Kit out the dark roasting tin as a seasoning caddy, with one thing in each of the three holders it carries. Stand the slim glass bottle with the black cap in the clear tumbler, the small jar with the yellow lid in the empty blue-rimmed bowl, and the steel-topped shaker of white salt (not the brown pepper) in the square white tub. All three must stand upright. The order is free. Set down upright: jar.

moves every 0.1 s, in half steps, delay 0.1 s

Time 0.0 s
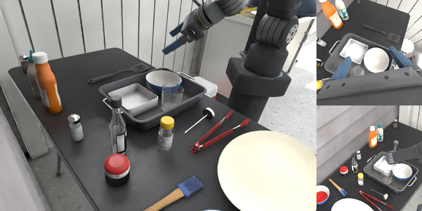C535 R513556431433567531522478595110

hold
R498502498
R493504491500494498500
R485510478499484496500
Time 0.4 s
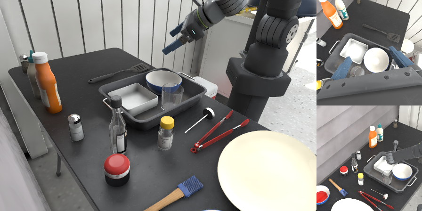C535 R513556431433567531522478595110

R475518463498474496500
R467526446497464494500
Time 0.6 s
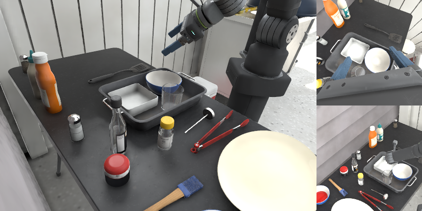C535 R512557429433568528517477596110

R463534432497454492500
R463538418497446490500
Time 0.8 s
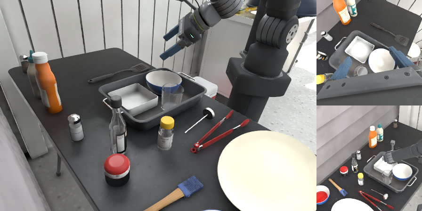C535 R509560424431570520505478597110

R466544409495438491500
R476544406495432491500
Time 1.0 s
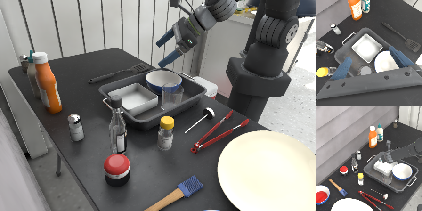C535 R505564416431572506486479597110

R487548401493426489500
R498546404493426491500
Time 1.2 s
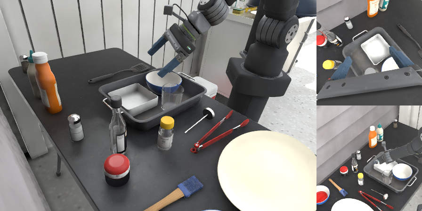C535 R502569406434575489464481591110

R511544410491424491500
R522540421489426491500
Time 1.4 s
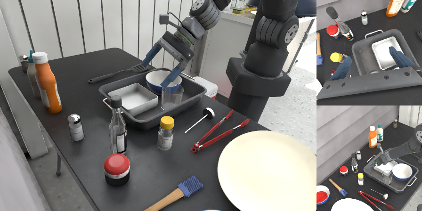C535 R502573396442576472441485579110

R532536431487430492500
R537532443485434494500
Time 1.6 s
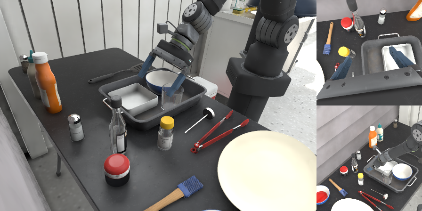C535 R504578388454577456422489562110

R541522457485442494500
R538516469485450494500
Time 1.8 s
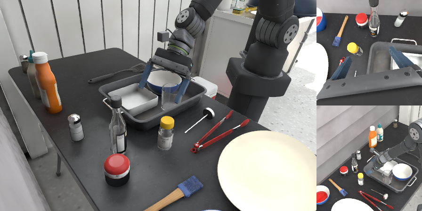C535 R507581382468575443410494542110

R535514477487458496500
R529510486490470497500
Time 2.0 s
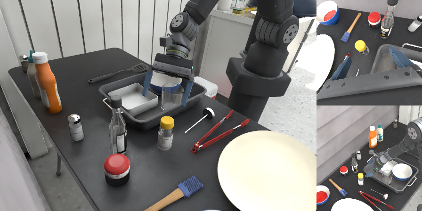C535 R511583378481573435403497526110

R519504492492482497500
R509502495496490499500
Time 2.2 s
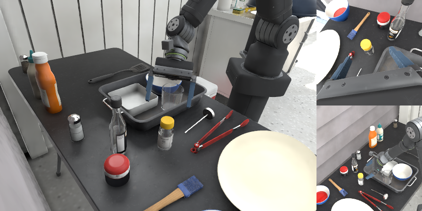C535 R515584377489571430401499514110

hold
hold
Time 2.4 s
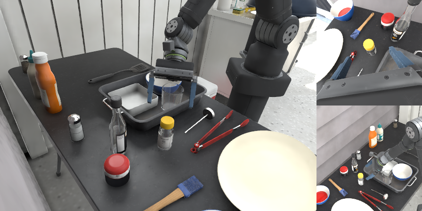C535 R516584376492569428401500511110

hold
R499510490500500500470
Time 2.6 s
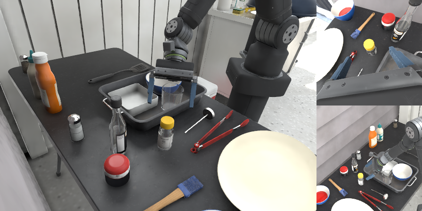C535 R516584376493569428401500510110

R495524476
R493538461
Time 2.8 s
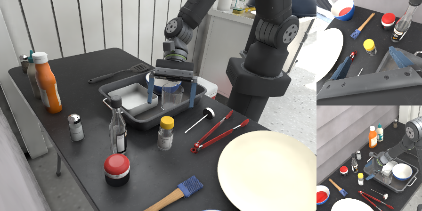C535 R516585376493569428401500510110

R494546452
R494546450
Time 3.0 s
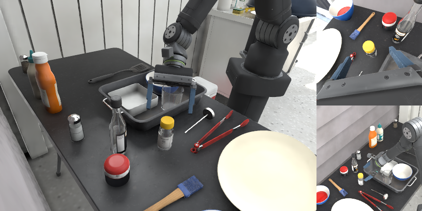C535 R515589372493570428400500510104

R495540458
R496532468
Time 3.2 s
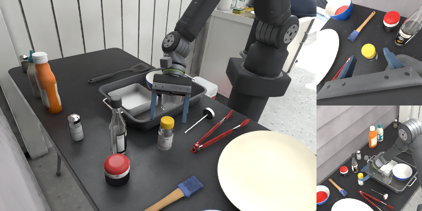C535 R514594367493570429400500510080

R497524478
R498512488
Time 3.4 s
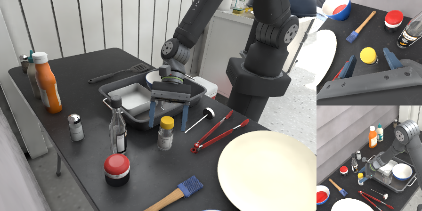C535 R514597363493570429400500510080

hold
hold
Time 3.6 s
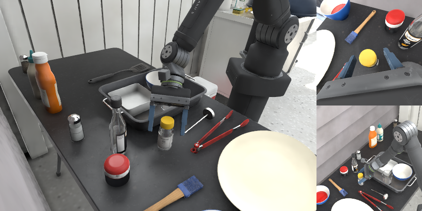C535 R514599361493570428400500510080

R500500500500500500460
R500500500500500500460
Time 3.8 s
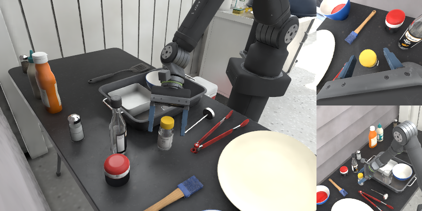C535 R514599361493569428400500510080

R500500500500500500460
hold
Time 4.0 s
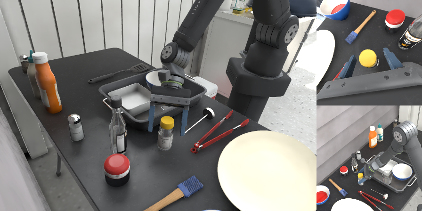C535 R514599361493569428400500510080

R500500500500500500460
R500500500500500500460
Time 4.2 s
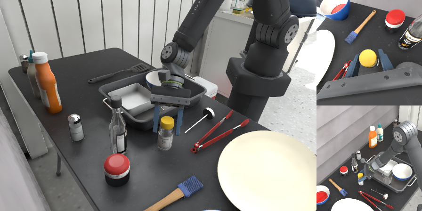C535 R514599361493569428400500510042

R500500500500500500490
R500500500500500500490
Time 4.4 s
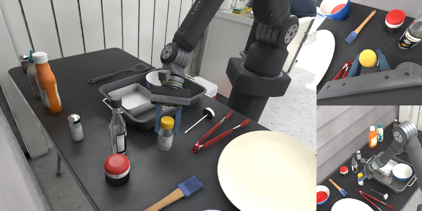C535 R514599361493569428400500510042

R500500500500500500490
hold
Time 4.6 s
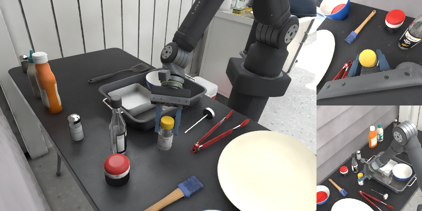C535 R514599361493570428400500510042

hold
hold
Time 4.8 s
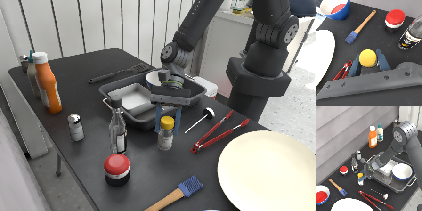C535 R514599361493569428400500510042

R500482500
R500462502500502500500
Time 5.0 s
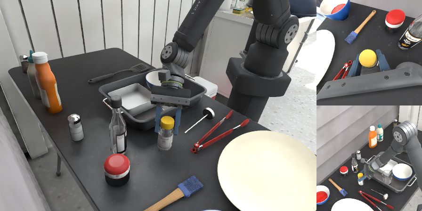C535 R514599361493569428400500510042

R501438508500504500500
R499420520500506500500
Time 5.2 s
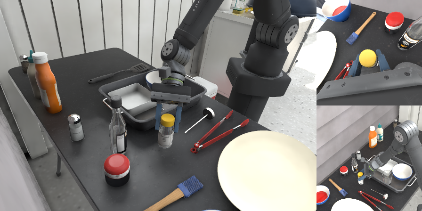C535 R514595361492570429401500510042

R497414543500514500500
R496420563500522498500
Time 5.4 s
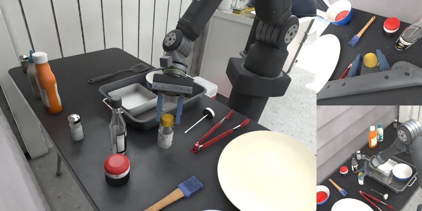C535 R514587363491570429401500513042

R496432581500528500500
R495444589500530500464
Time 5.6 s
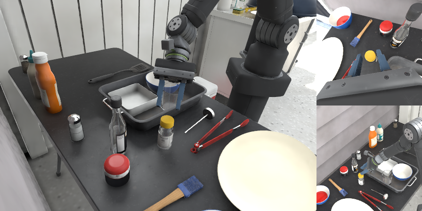C535 R513579370486569429402500520036

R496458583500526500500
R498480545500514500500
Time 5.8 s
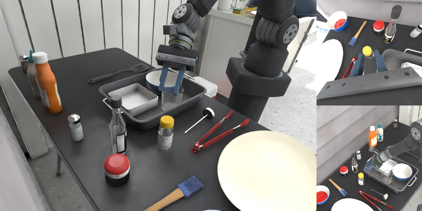C535 R513573379478569431405500530032

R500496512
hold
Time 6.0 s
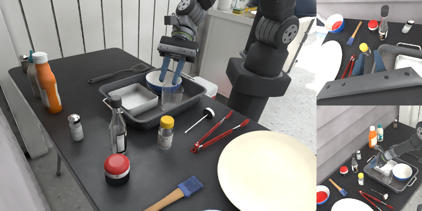C535 R513570385474569433407500536017

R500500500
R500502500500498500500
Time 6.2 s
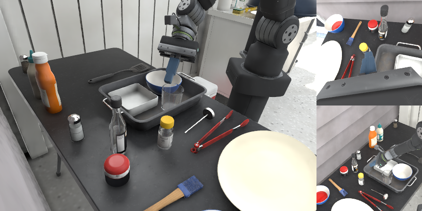C535 R513570385474569433407500536000

R502504500500492500500
R506510499500484500540
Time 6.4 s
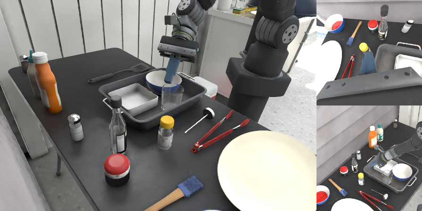C535 R513570385474569433407500536000

R510516499500474500540
R513530494500468500540
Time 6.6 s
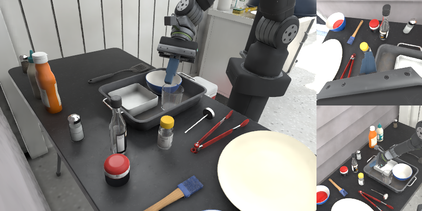C535 R513571384477569431405500531000

R512546480500472500540
R508556469500480500540
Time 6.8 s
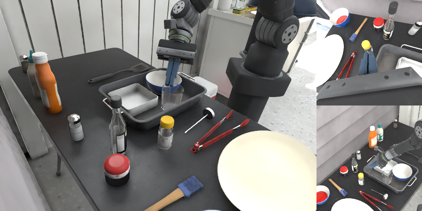C535 R515573384485569429402500520013

R504550465500490500540
R498534472500496500527
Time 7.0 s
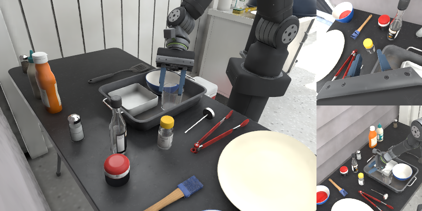C535 R516579381491569429401500513053

R500516484
R499504496
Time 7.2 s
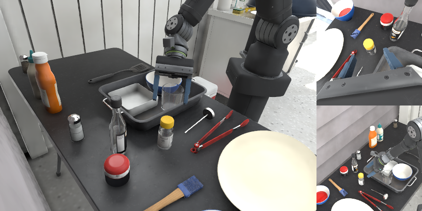C535 R515583378492569428401500511080

R500500500
hold
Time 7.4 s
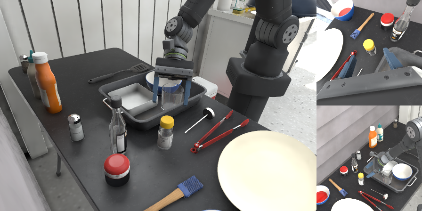C535 R515584377492569428401500511080

R499504496
R498514484
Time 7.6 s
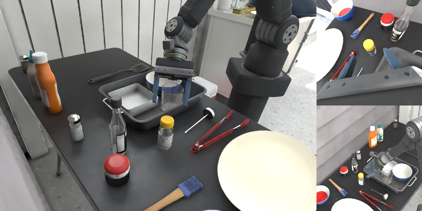C535 R515584377492569428401500511080

R496528470
R494540456
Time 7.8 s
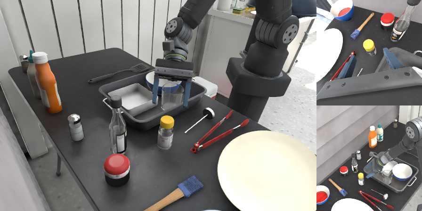C535 R515585376492569428401500511080

R496548450
R496546452
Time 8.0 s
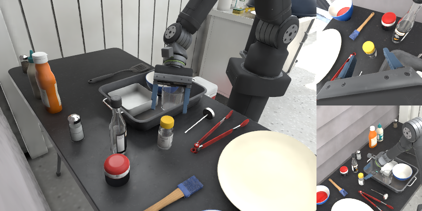C535 R515589372492569428401500511080

R497538460
R496530470
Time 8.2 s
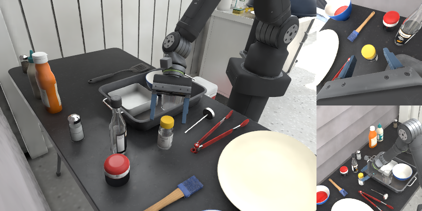C535 R514594367492569428401500511080

R497520480
R499510490
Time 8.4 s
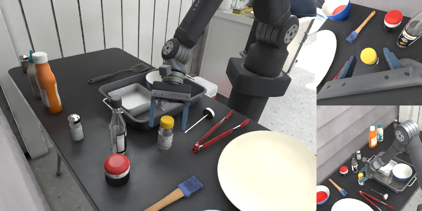C535 R514597363492569428401500511080

hold
hold
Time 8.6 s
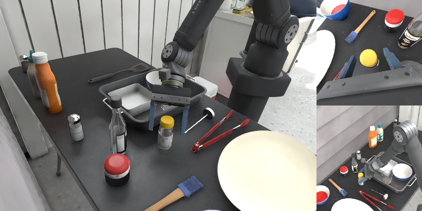C535 R514598362492569428401500511080

R500500500500500500460
R500500500500500500460
R500500500500500500460
hold
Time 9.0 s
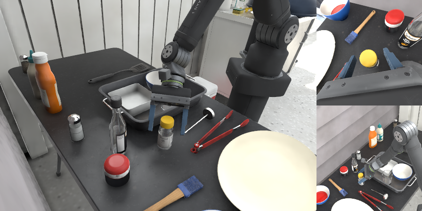C535 R514598362492569428401500511080

hold
R500500500500500500460
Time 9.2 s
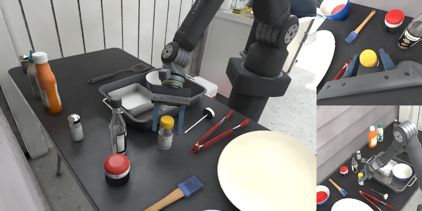C535 R514598362492569428401500511047

R500500500500500500490
R500500500500500500490
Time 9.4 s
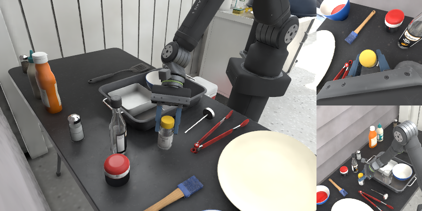C535 R514598362492569428401500511041

R500500500500500500490
hold
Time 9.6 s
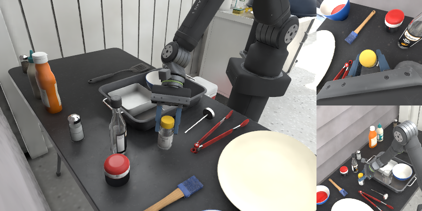C535 R514598362492569428401500511041

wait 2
R500484500
R500464502
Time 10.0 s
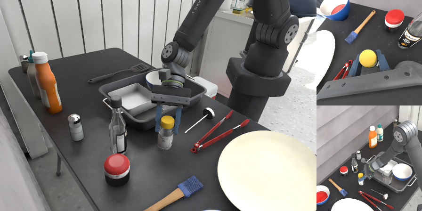C535 R514598362492569428401500511041

R499436508500502500500
R499420520500506500500
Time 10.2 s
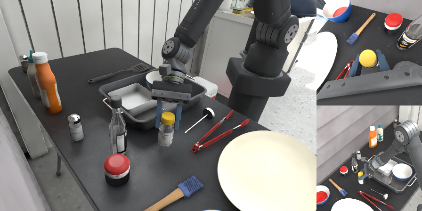C535 R514594362492569428401500511041

R497414543500514500500
R498418563500522500500
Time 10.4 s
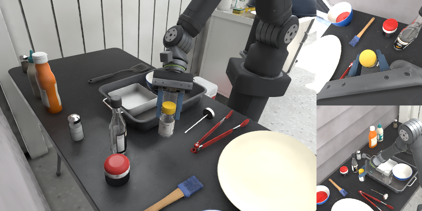C535 R514585365490569429401500514041

R496430579500526500500
R495442589500530500500
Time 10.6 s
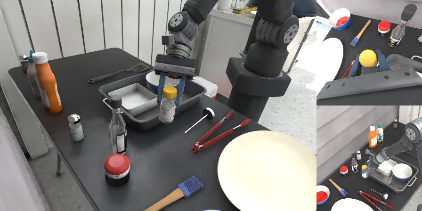C535 R513577372484569430403500522041

R494452599500534500500
R497460601500534500500
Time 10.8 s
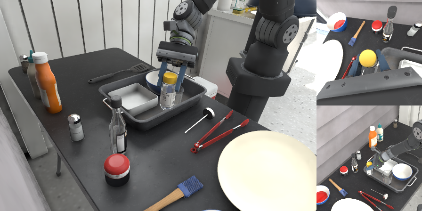C535 R513571382476569432406500533041

R495468601500534500500
R495472603500536500500
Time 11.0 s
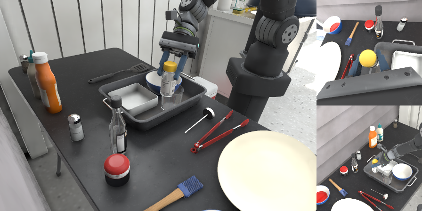C535 R512567392468569435410500544041

R495478603502538500500
R495486601502538500500
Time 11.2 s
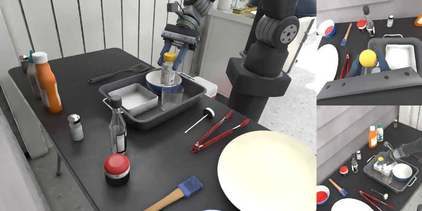C535 R512564402460569439417500555041

R494494599500538500500
R497500601500538500500
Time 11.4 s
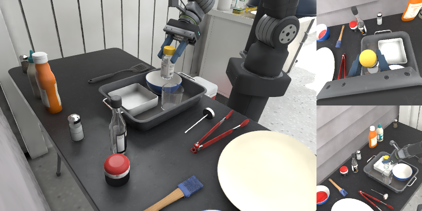C535 R511563413453569445425500566041

R496510599502538500500
R496522599502536500500
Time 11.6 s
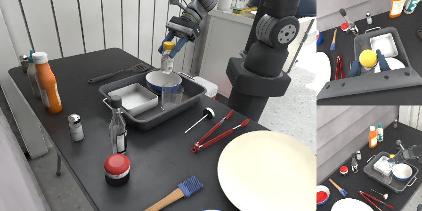C535 R511563423446569452434500575041

R495540591500530500500
R497554575500522500500
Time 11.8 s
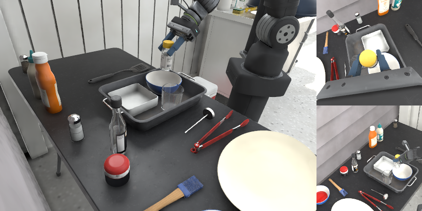C535 R511566433440569459444500583041

R498556551502514498500
R499542526502506500500
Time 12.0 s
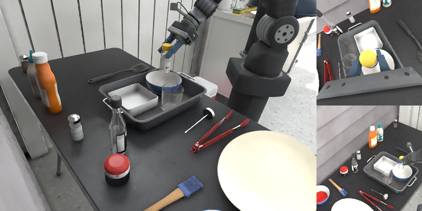C535 R510572440438569463449500586041

R500524512
R501510506500502500500
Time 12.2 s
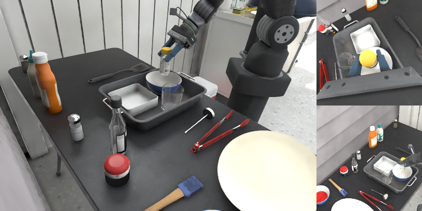C535 R510575442437569464451500587041

hold
hold
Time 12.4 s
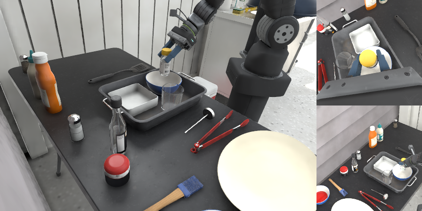C535 R510576442437569465451500587041

R500518500
R500538500
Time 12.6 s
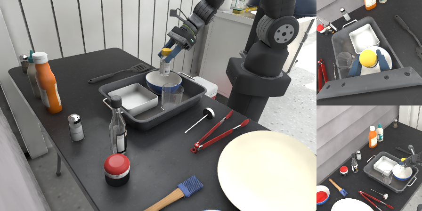C535 R510576442437569465451500587041

R500558500
R500568500
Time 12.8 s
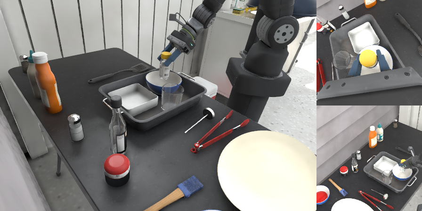C535 R510581442437569465451500587041

R500562500
R500552500
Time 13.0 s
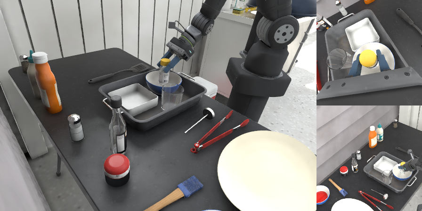C535 R510588442437569465451500587041

R502536500
R500526500
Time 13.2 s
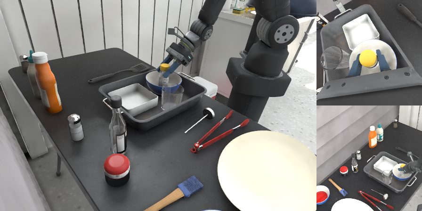C535 R510593442437569465451500587041

R500512500
hold
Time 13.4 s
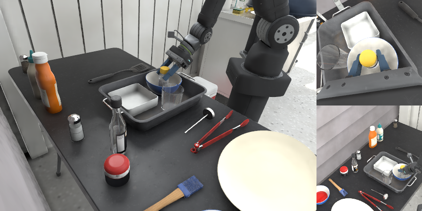C535 R510595442437569465451500587041

hold
R500502500500500500527
hold
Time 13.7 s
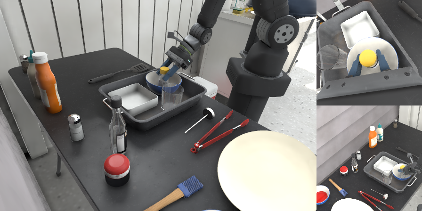C535 R510595442437569465451500587041

hold
hold
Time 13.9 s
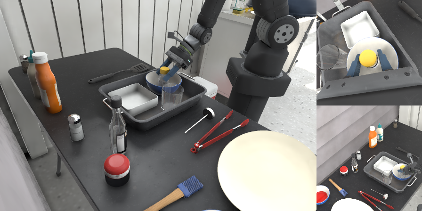C535 R510595442437569465451500587058

hold
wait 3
R513486506
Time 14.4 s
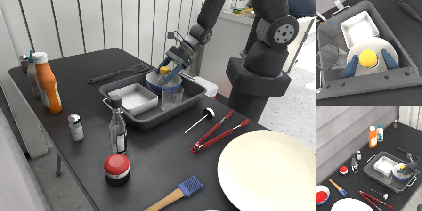C535 R510596442437569465451500587068

R526472513
R539456521
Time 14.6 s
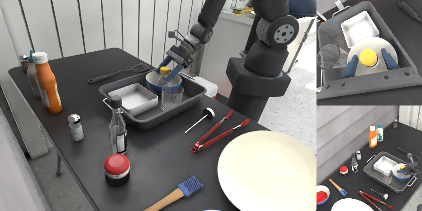C535 R512594443437569465451500587068

R543444525
R543424521500498500500
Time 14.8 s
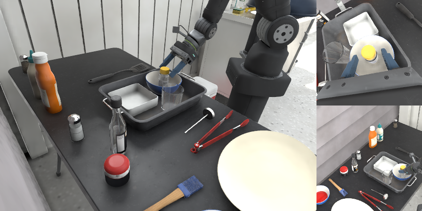C535 R516589445437569465451500587068

R533416508500494500500
R491440473500490502500
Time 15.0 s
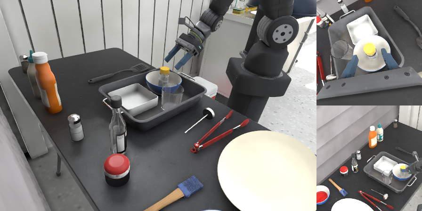C535 R520581447437569464450500587068

R448468438498484502510
R421494417498482502500
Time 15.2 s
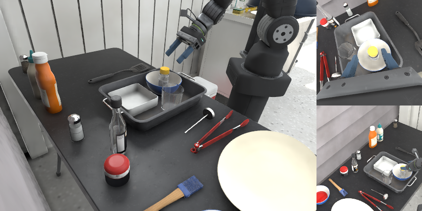C535 R518575443438569462447500585068

R421502417498484502500
R417508416496484502500
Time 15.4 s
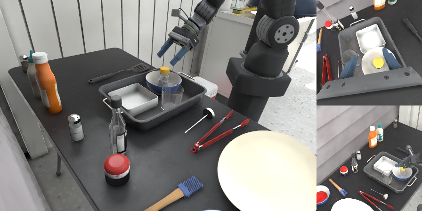C535 R510575435440568457442500581078

R419508417496484502500
R417510416496484502500
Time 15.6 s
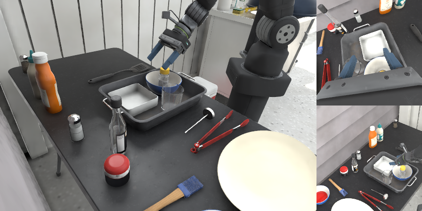C535 R502576426442567453437500578078

R419508419497486504500
R417510418497488504500
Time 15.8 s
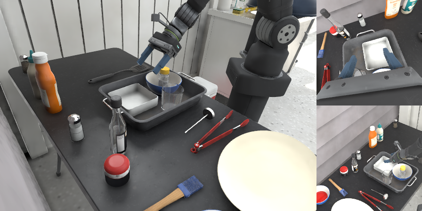C535 R494577418445566450433500574078

R419508417498488502500
R419508419498490502500
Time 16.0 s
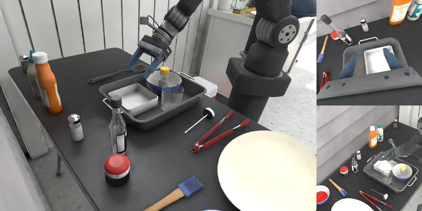C535 R485578409446565447430500572078

R418510422496490502500
R419514419496492502500
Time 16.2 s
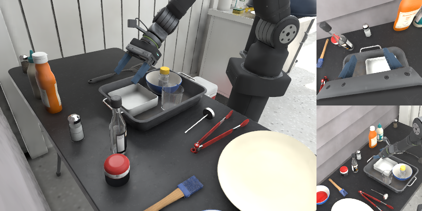C535 R477579401447565445428500569078

R417520418496492502500
R426530423498494502500
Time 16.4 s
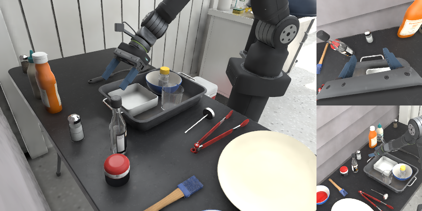C535 R469580393449564442425500567078

R435538434498494502500
R453538449
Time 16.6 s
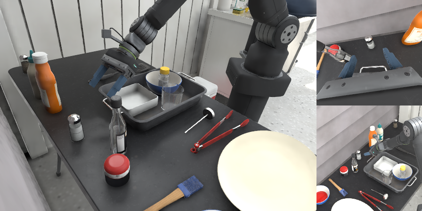C535 R461583385450563441424500565078

R470532468
R486520484
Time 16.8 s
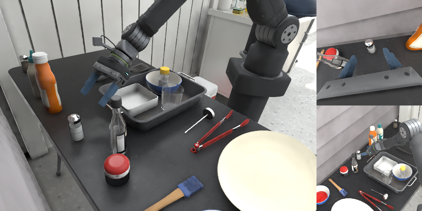C535 R457587380450563440423500564078

hold
hold
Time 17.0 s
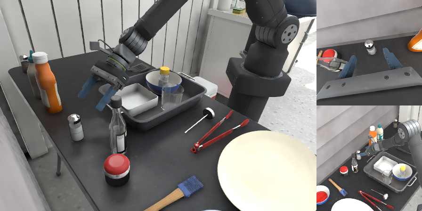C535 R456589379450563440423500564078

hold
R491510491
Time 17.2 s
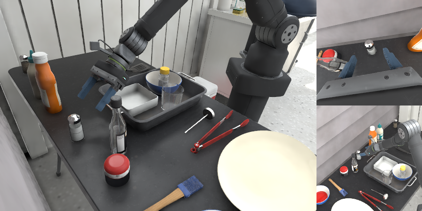C535 R456589379450563440423500564078

R481522478
R469536466
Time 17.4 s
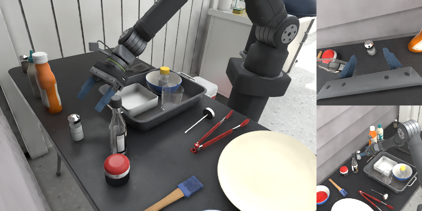C535 R455590378450563440423500564078

R464542458
R466544458
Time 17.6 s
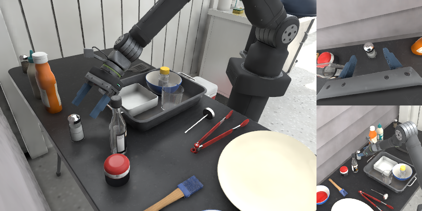C535 R451594374450563440423500564078

R469538464
R474528473
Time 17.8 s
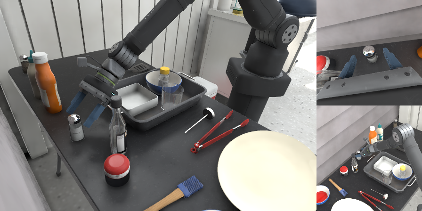C535 R448599369450563440423500564078

R483522478
R490512487
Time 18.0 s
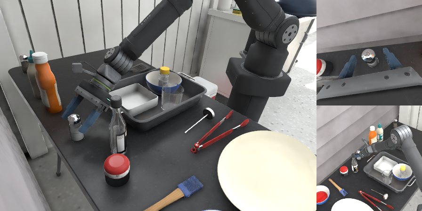C535 R445601367450563440423500564078

hold
hold
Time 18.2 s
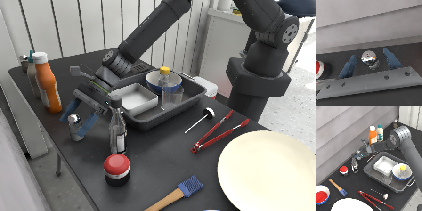C535 R445602366450563440423500564078

R500500502500500500460
R500500500500500500460
R500500500500500500460
hold
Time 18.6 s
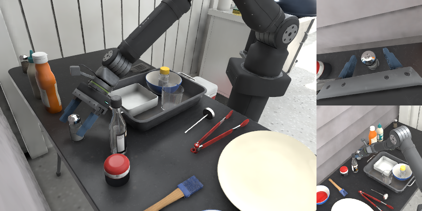C535 R444602366450563440423500564078

hold
R500500500500500500460
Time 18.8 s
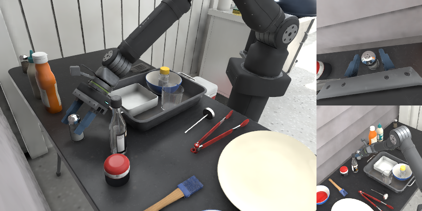C535 R444602366450563440423500564046

R500500500500500500462
hold
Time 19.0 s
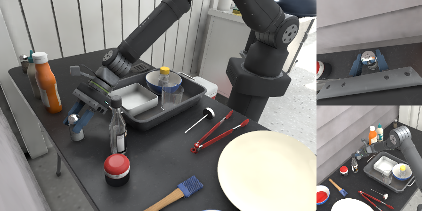C535 R444602366450563440423500564038

hold
hold
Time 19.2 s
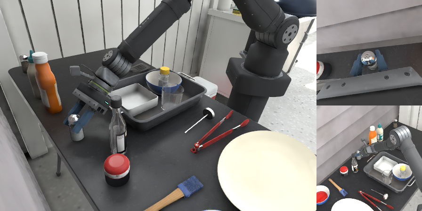C535 R444602366450563440423500564035

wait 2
R500482500
R502462502
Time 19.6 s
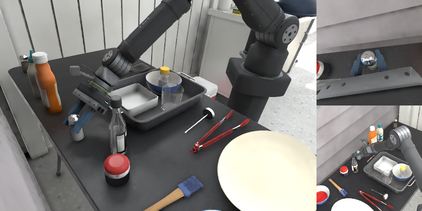C535 R445602366450563440423500564035

R507434509
R515422520
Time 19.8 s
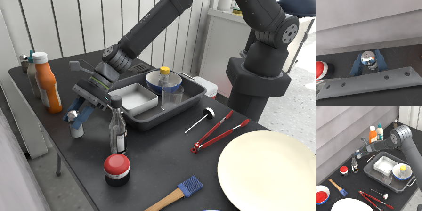C535 R445598366450563440423500564035

R530418543500502500500
R544432561500504500500
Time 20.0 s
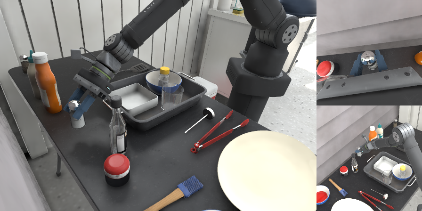C535 R447589369450563440423500564035

R556450576500506500500
R561466583500506500500
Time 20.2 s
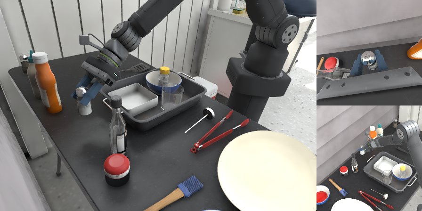C535 R452583376449562441425500566035

R564474589500506500500
R564484589500506500500
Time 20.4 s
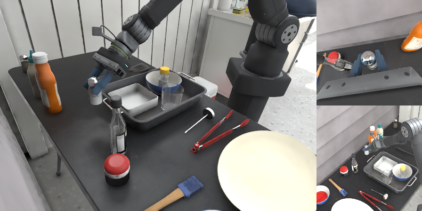C535 R458579384447562442426500567035

R566492588500506500500
R564502589500506500500
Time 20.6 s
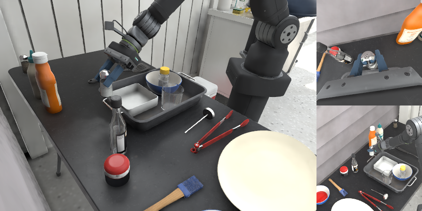C535 R465578393446562443428500569035

R559518583500506498500
R551532572
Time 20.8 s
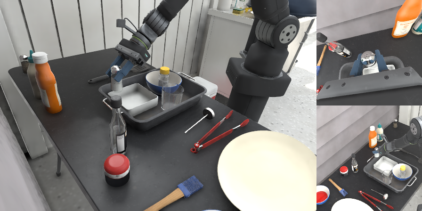C535 R471578402445562444429500571035

R537538552502502500500
R522534531502502500500
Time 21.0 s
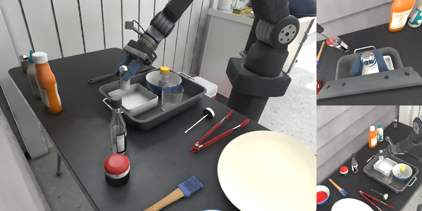C535 R476582409444562445430501571035

R510522513
hold
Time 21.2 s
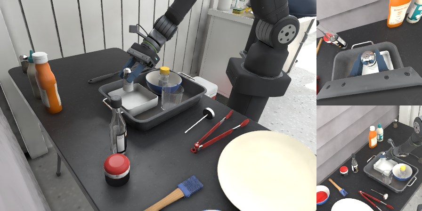C535 R478585412444563446430500572035

hold
R500500500
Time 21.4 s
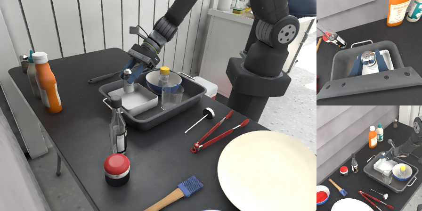C535 R478585412444563446430500572035

R500502500
R500514500
R500530500
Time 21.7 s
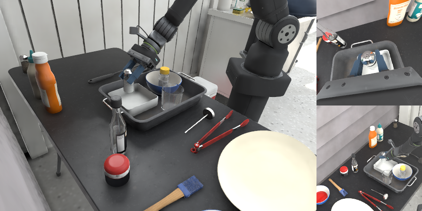C535 R478586412444563446430500572035

R500546500
R502554500
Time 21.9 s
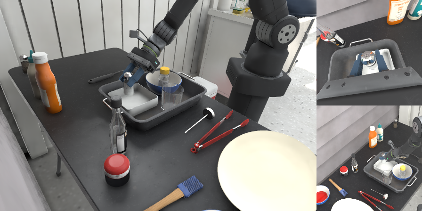C535 R478589412444563446430500572035

R500548500
R500534500
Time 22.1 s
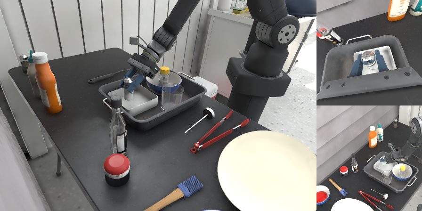C535 R478595412444563446430500572035

R500526500
R502520500
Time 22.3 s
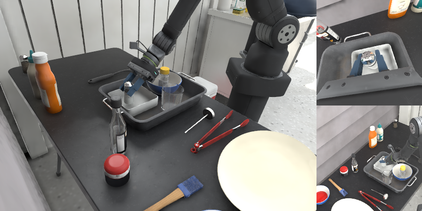C535 R478598412444563446430500572035

hold
R500502500
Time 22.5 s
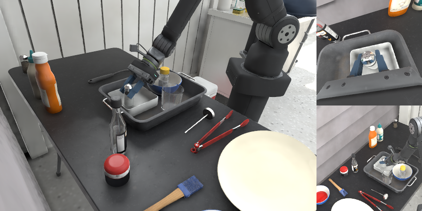C535 R478600412444563446430500572035

hold
hold
R500500502500500500531
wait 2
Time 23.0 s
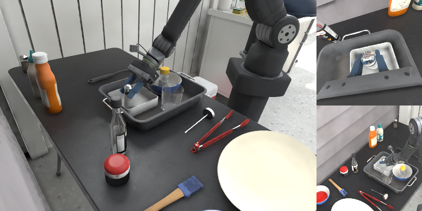C535 R478600412444563446430500572035

hold
hold
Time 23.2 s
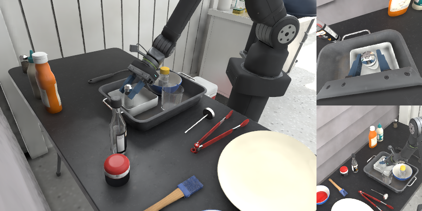C535 R478600412444563446430500572052

hold
hold
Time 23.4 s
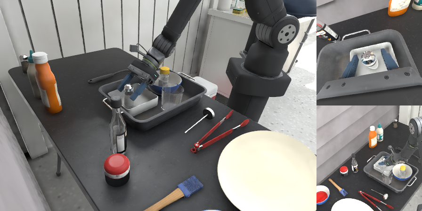C535 R478600412444563446430500572066

hold
R509490507
R520478518
R530464530
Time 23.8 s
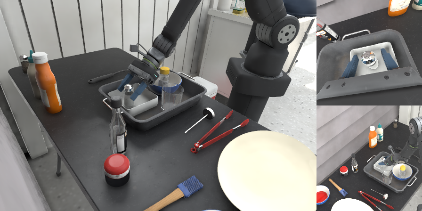C535 R479600413444563446430500572066

R537456536
R543436541
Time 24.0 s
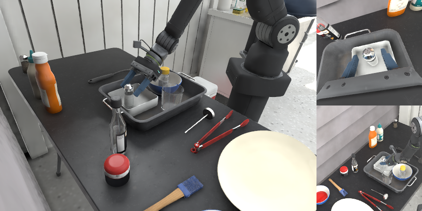C535 R481597415444563446430500572066

R545424537
R536412512498496500500
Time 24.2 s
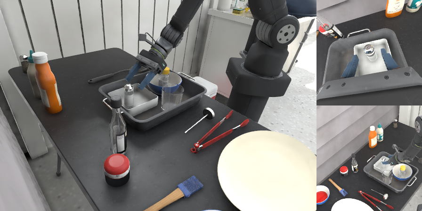C535 R486590419444563446430500572066

R523408477498490502500
R512410448498486502500
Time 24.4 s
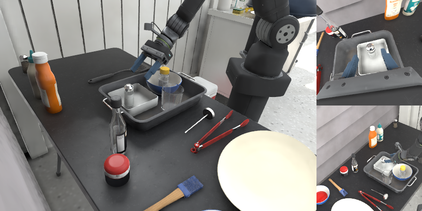C535 R490582422444562445430500571066

R505418431500486500500
R500430417498486500500
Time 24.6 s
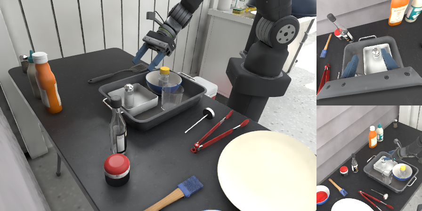C535 R492572417446562442427500568066

R497438412498484502500
R496454404496482502500
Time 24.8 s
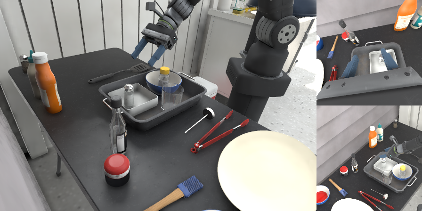C535 R492565409449562440424500564066

R497468398496482502500
R495492394496482501500
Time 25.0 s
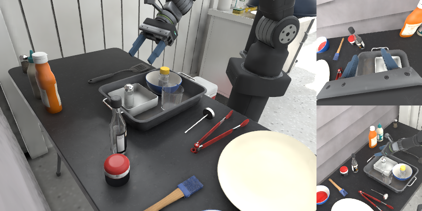C535 R491559399452561436420500560066

R493510396498484502500
R486530405498488502500
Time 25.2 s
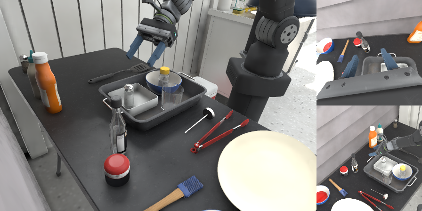C535 R491558388456560433416500555066

R484538419498492500500
R483540442498496500500
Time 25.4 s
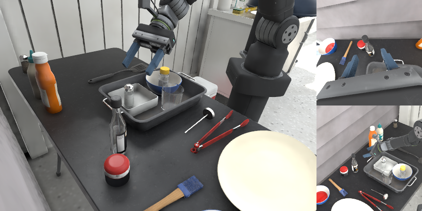C535 R490561378459559431414499551066

R486530466
R490518483
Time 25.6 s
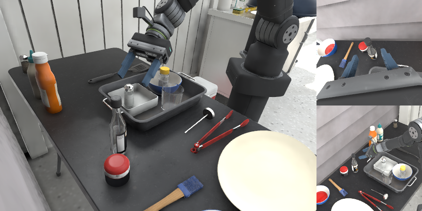C535 R488565371460559430413500549066

hold
hold
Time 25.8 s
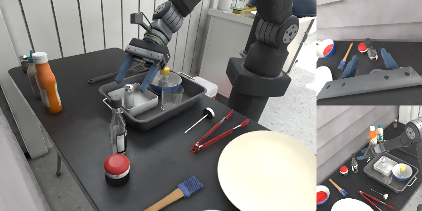C535 R487567369460559429413500549066

hold
R495510489
R487522475
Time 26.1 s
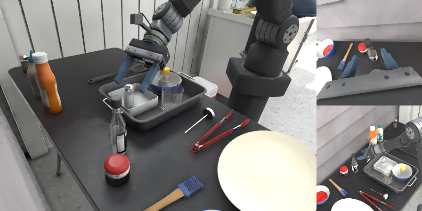C535 R487567369460559429413500549066

R477534461
R474540453
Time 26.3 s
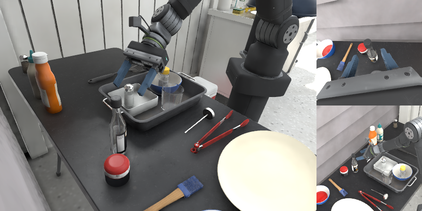C535 R485569367460559429413500549066

R474540451
R477534459
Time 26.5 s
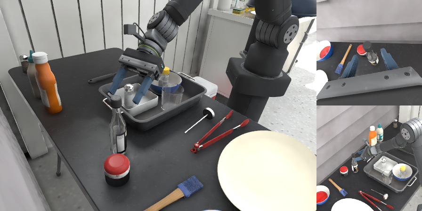C535 R483573362460559429413500549066

R480526466
R485520476
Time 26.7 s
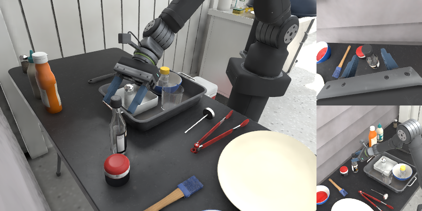C535 R480577357460559429413500549066

R492510487
hold
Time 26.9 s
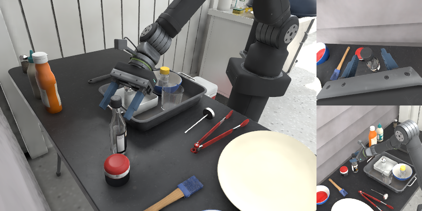C535 R479579355460559429413500549066

hold
R502500500500500500460
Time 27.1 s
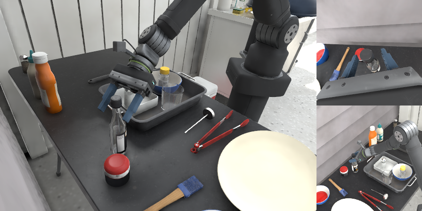C535 R478579354460559429413500549066

R500500500500500500460
R500500500500500500460
R500500500500500500460
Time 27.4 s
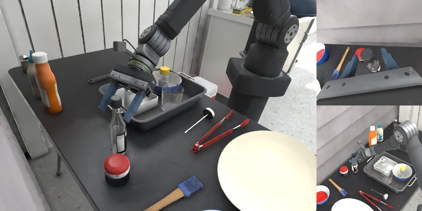C535 R478579354460559429413500549065

R500500500500500500460
R500500500500500500474
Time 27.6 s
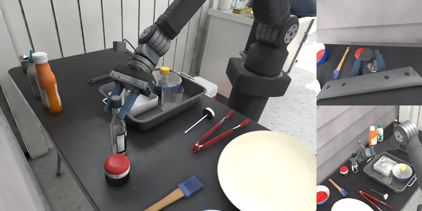C535 R478579354460559429413500549026

hold
hold
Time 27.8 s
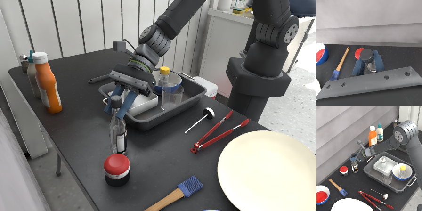C535 R478579354460559429413500549026

hold
hold
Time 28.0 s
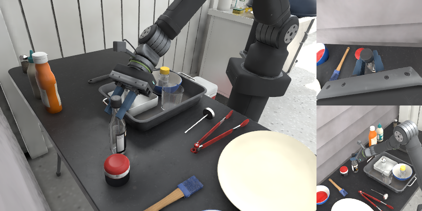C535 R478579354460559429413500549024

R500482500
R500460502
R505430509
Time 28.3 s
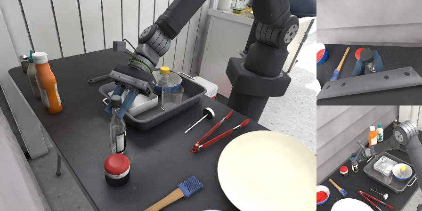C535 R478579354460559429413500549024

R515412520500502500500
R527404539500504500500
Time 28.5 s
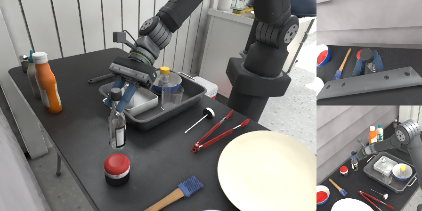C535 R479572355460559429413500549024

R539412556500506500500
R547426571500508500500
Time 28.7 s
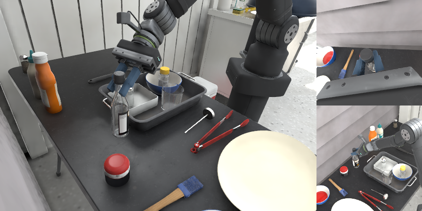C535 R481562358459559430414500550024

R554436578500510500500
R559448585500512500500
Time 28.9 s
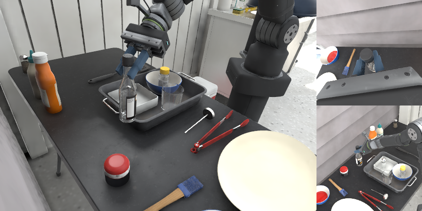C535 R486554365457558431415500553024

R561458587500512500500
R564466591500512500500
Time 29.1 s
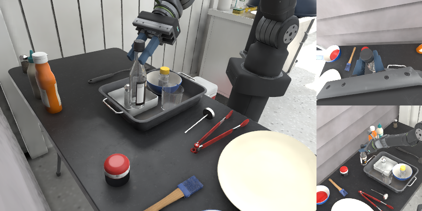C535 R492548374454558433417500556024

R564476591500514498500
R566490594500514498500
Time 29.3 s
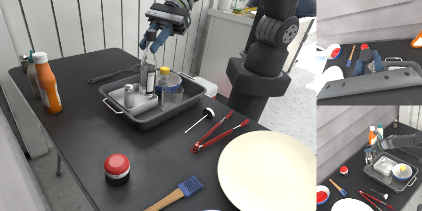C535 R498545383451558435420500560024

R567502596502514500500
R562518589502514500500
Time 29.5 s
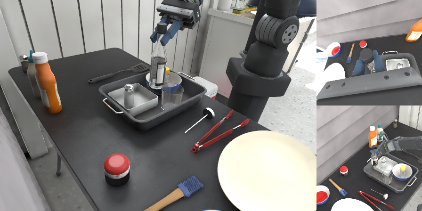C535 R505543393448558437423500564024

R557530582500512500500
R540538558500508500500
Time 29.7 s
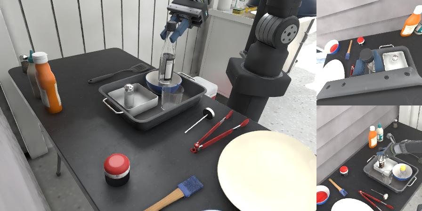C535 R512544402445558440426500567024

R525536537
R510524515
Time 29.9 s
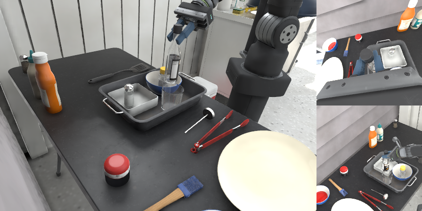C535 R516548409443558442428500570024

hold
hold
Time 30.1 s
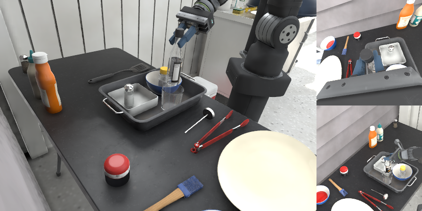C535 R518551411443558442429500570024

R500500500
R500502500
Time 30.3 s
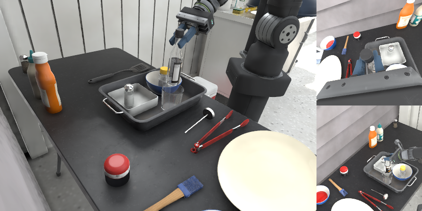C535 R518551411443558442429500570024

R500516502
R500534500
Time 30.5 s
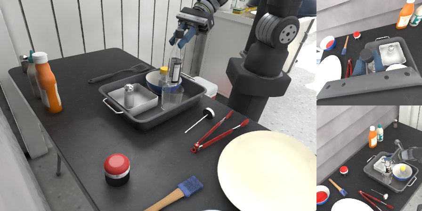C535 R518551411443558442429500570024

R500552500
R500564500
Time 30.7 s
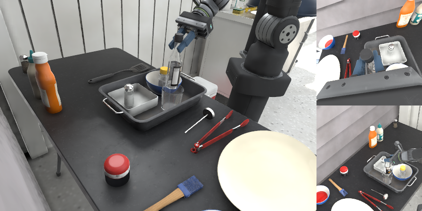C535 R518556411443558442429500570024

R500570502
R500568500
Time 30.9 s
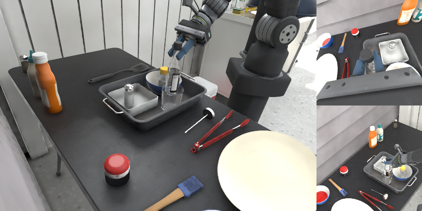C535 R517563411443558442428500570024

R502556500
R500544500
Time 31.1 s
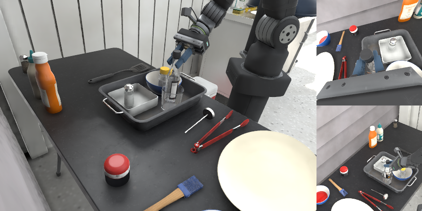C535 R517569411443558442429500570024

R500530500
R500522500
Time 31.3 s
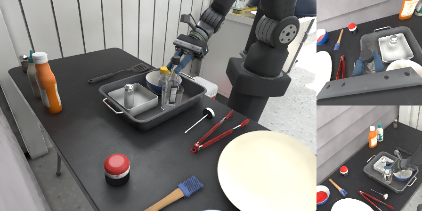C535 R517573411443558442429500570024

R502512500
hold
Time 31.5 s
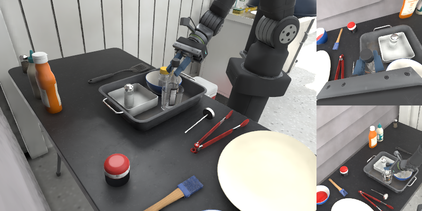C535 R518575411443558442429500570024

hold
hold
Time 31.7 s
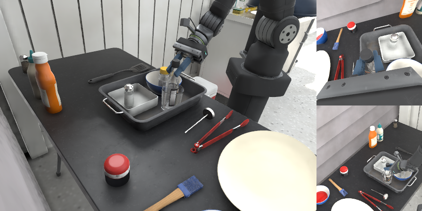C535 R518575411443558442429500570024

R500502500500500500528
hold
hold
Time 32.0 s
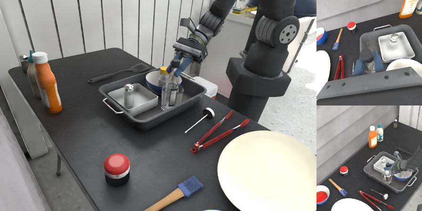C535 R518575411443558442429500570024

hold
hold
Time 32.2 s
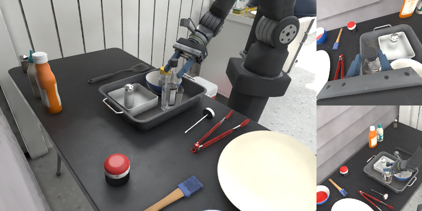C535 R518576411443558442429500570052

hold
R505494505
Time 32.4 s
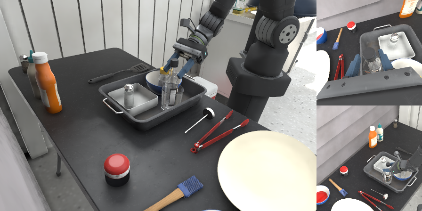C535 R518576411443558442429500570052

R512486513
R523476523
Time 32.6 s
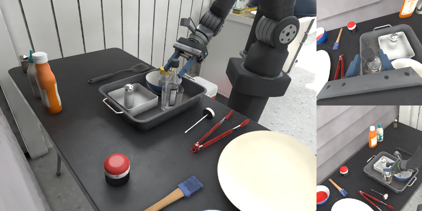C535 R518575412443558442429500570052

R532468532
R539458541500502500540
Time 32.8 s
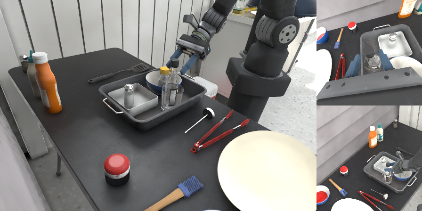C535 R521572414443558442429500570052

R544454545500504498540
R541458541500506500540
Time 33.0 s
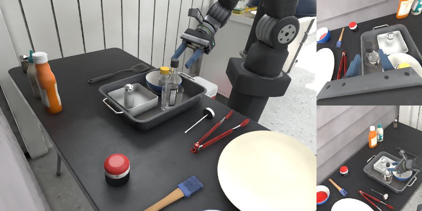C535 R525568419443558442429500571052

R533466534500504500540
R519480520500502500534
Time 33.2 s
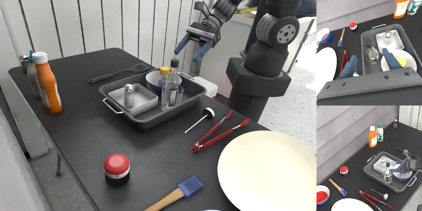C535 R529564423441558444431500572086

R507492509
hold
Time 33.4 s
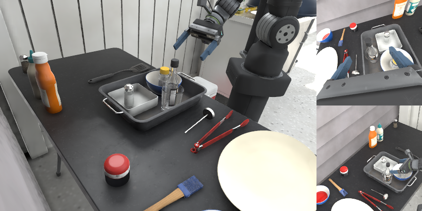C535 R531562425441558444431500572110

hold
hold
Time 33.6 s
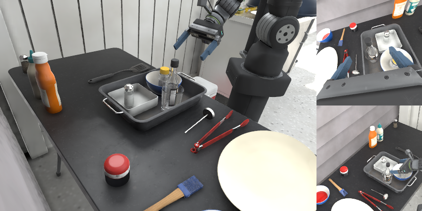C535 R531562425441558444431500572110

hold
hold
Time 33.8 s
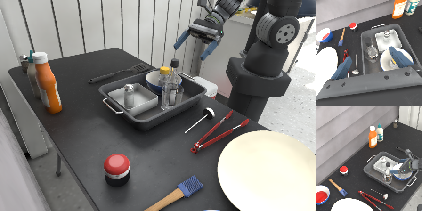C535 R531562425441558444431500572110

hold
hold
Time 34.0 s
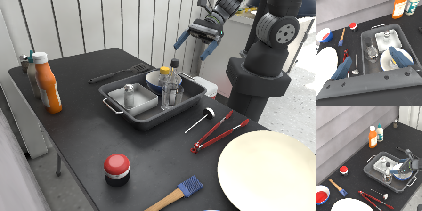C535 R531562425441558444431500572110

hold
hold
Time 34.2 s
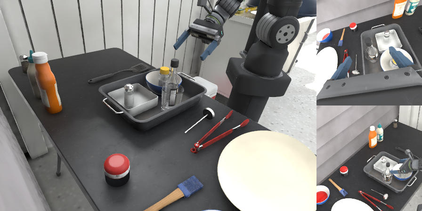C535 R531562425441558444431500572110

done
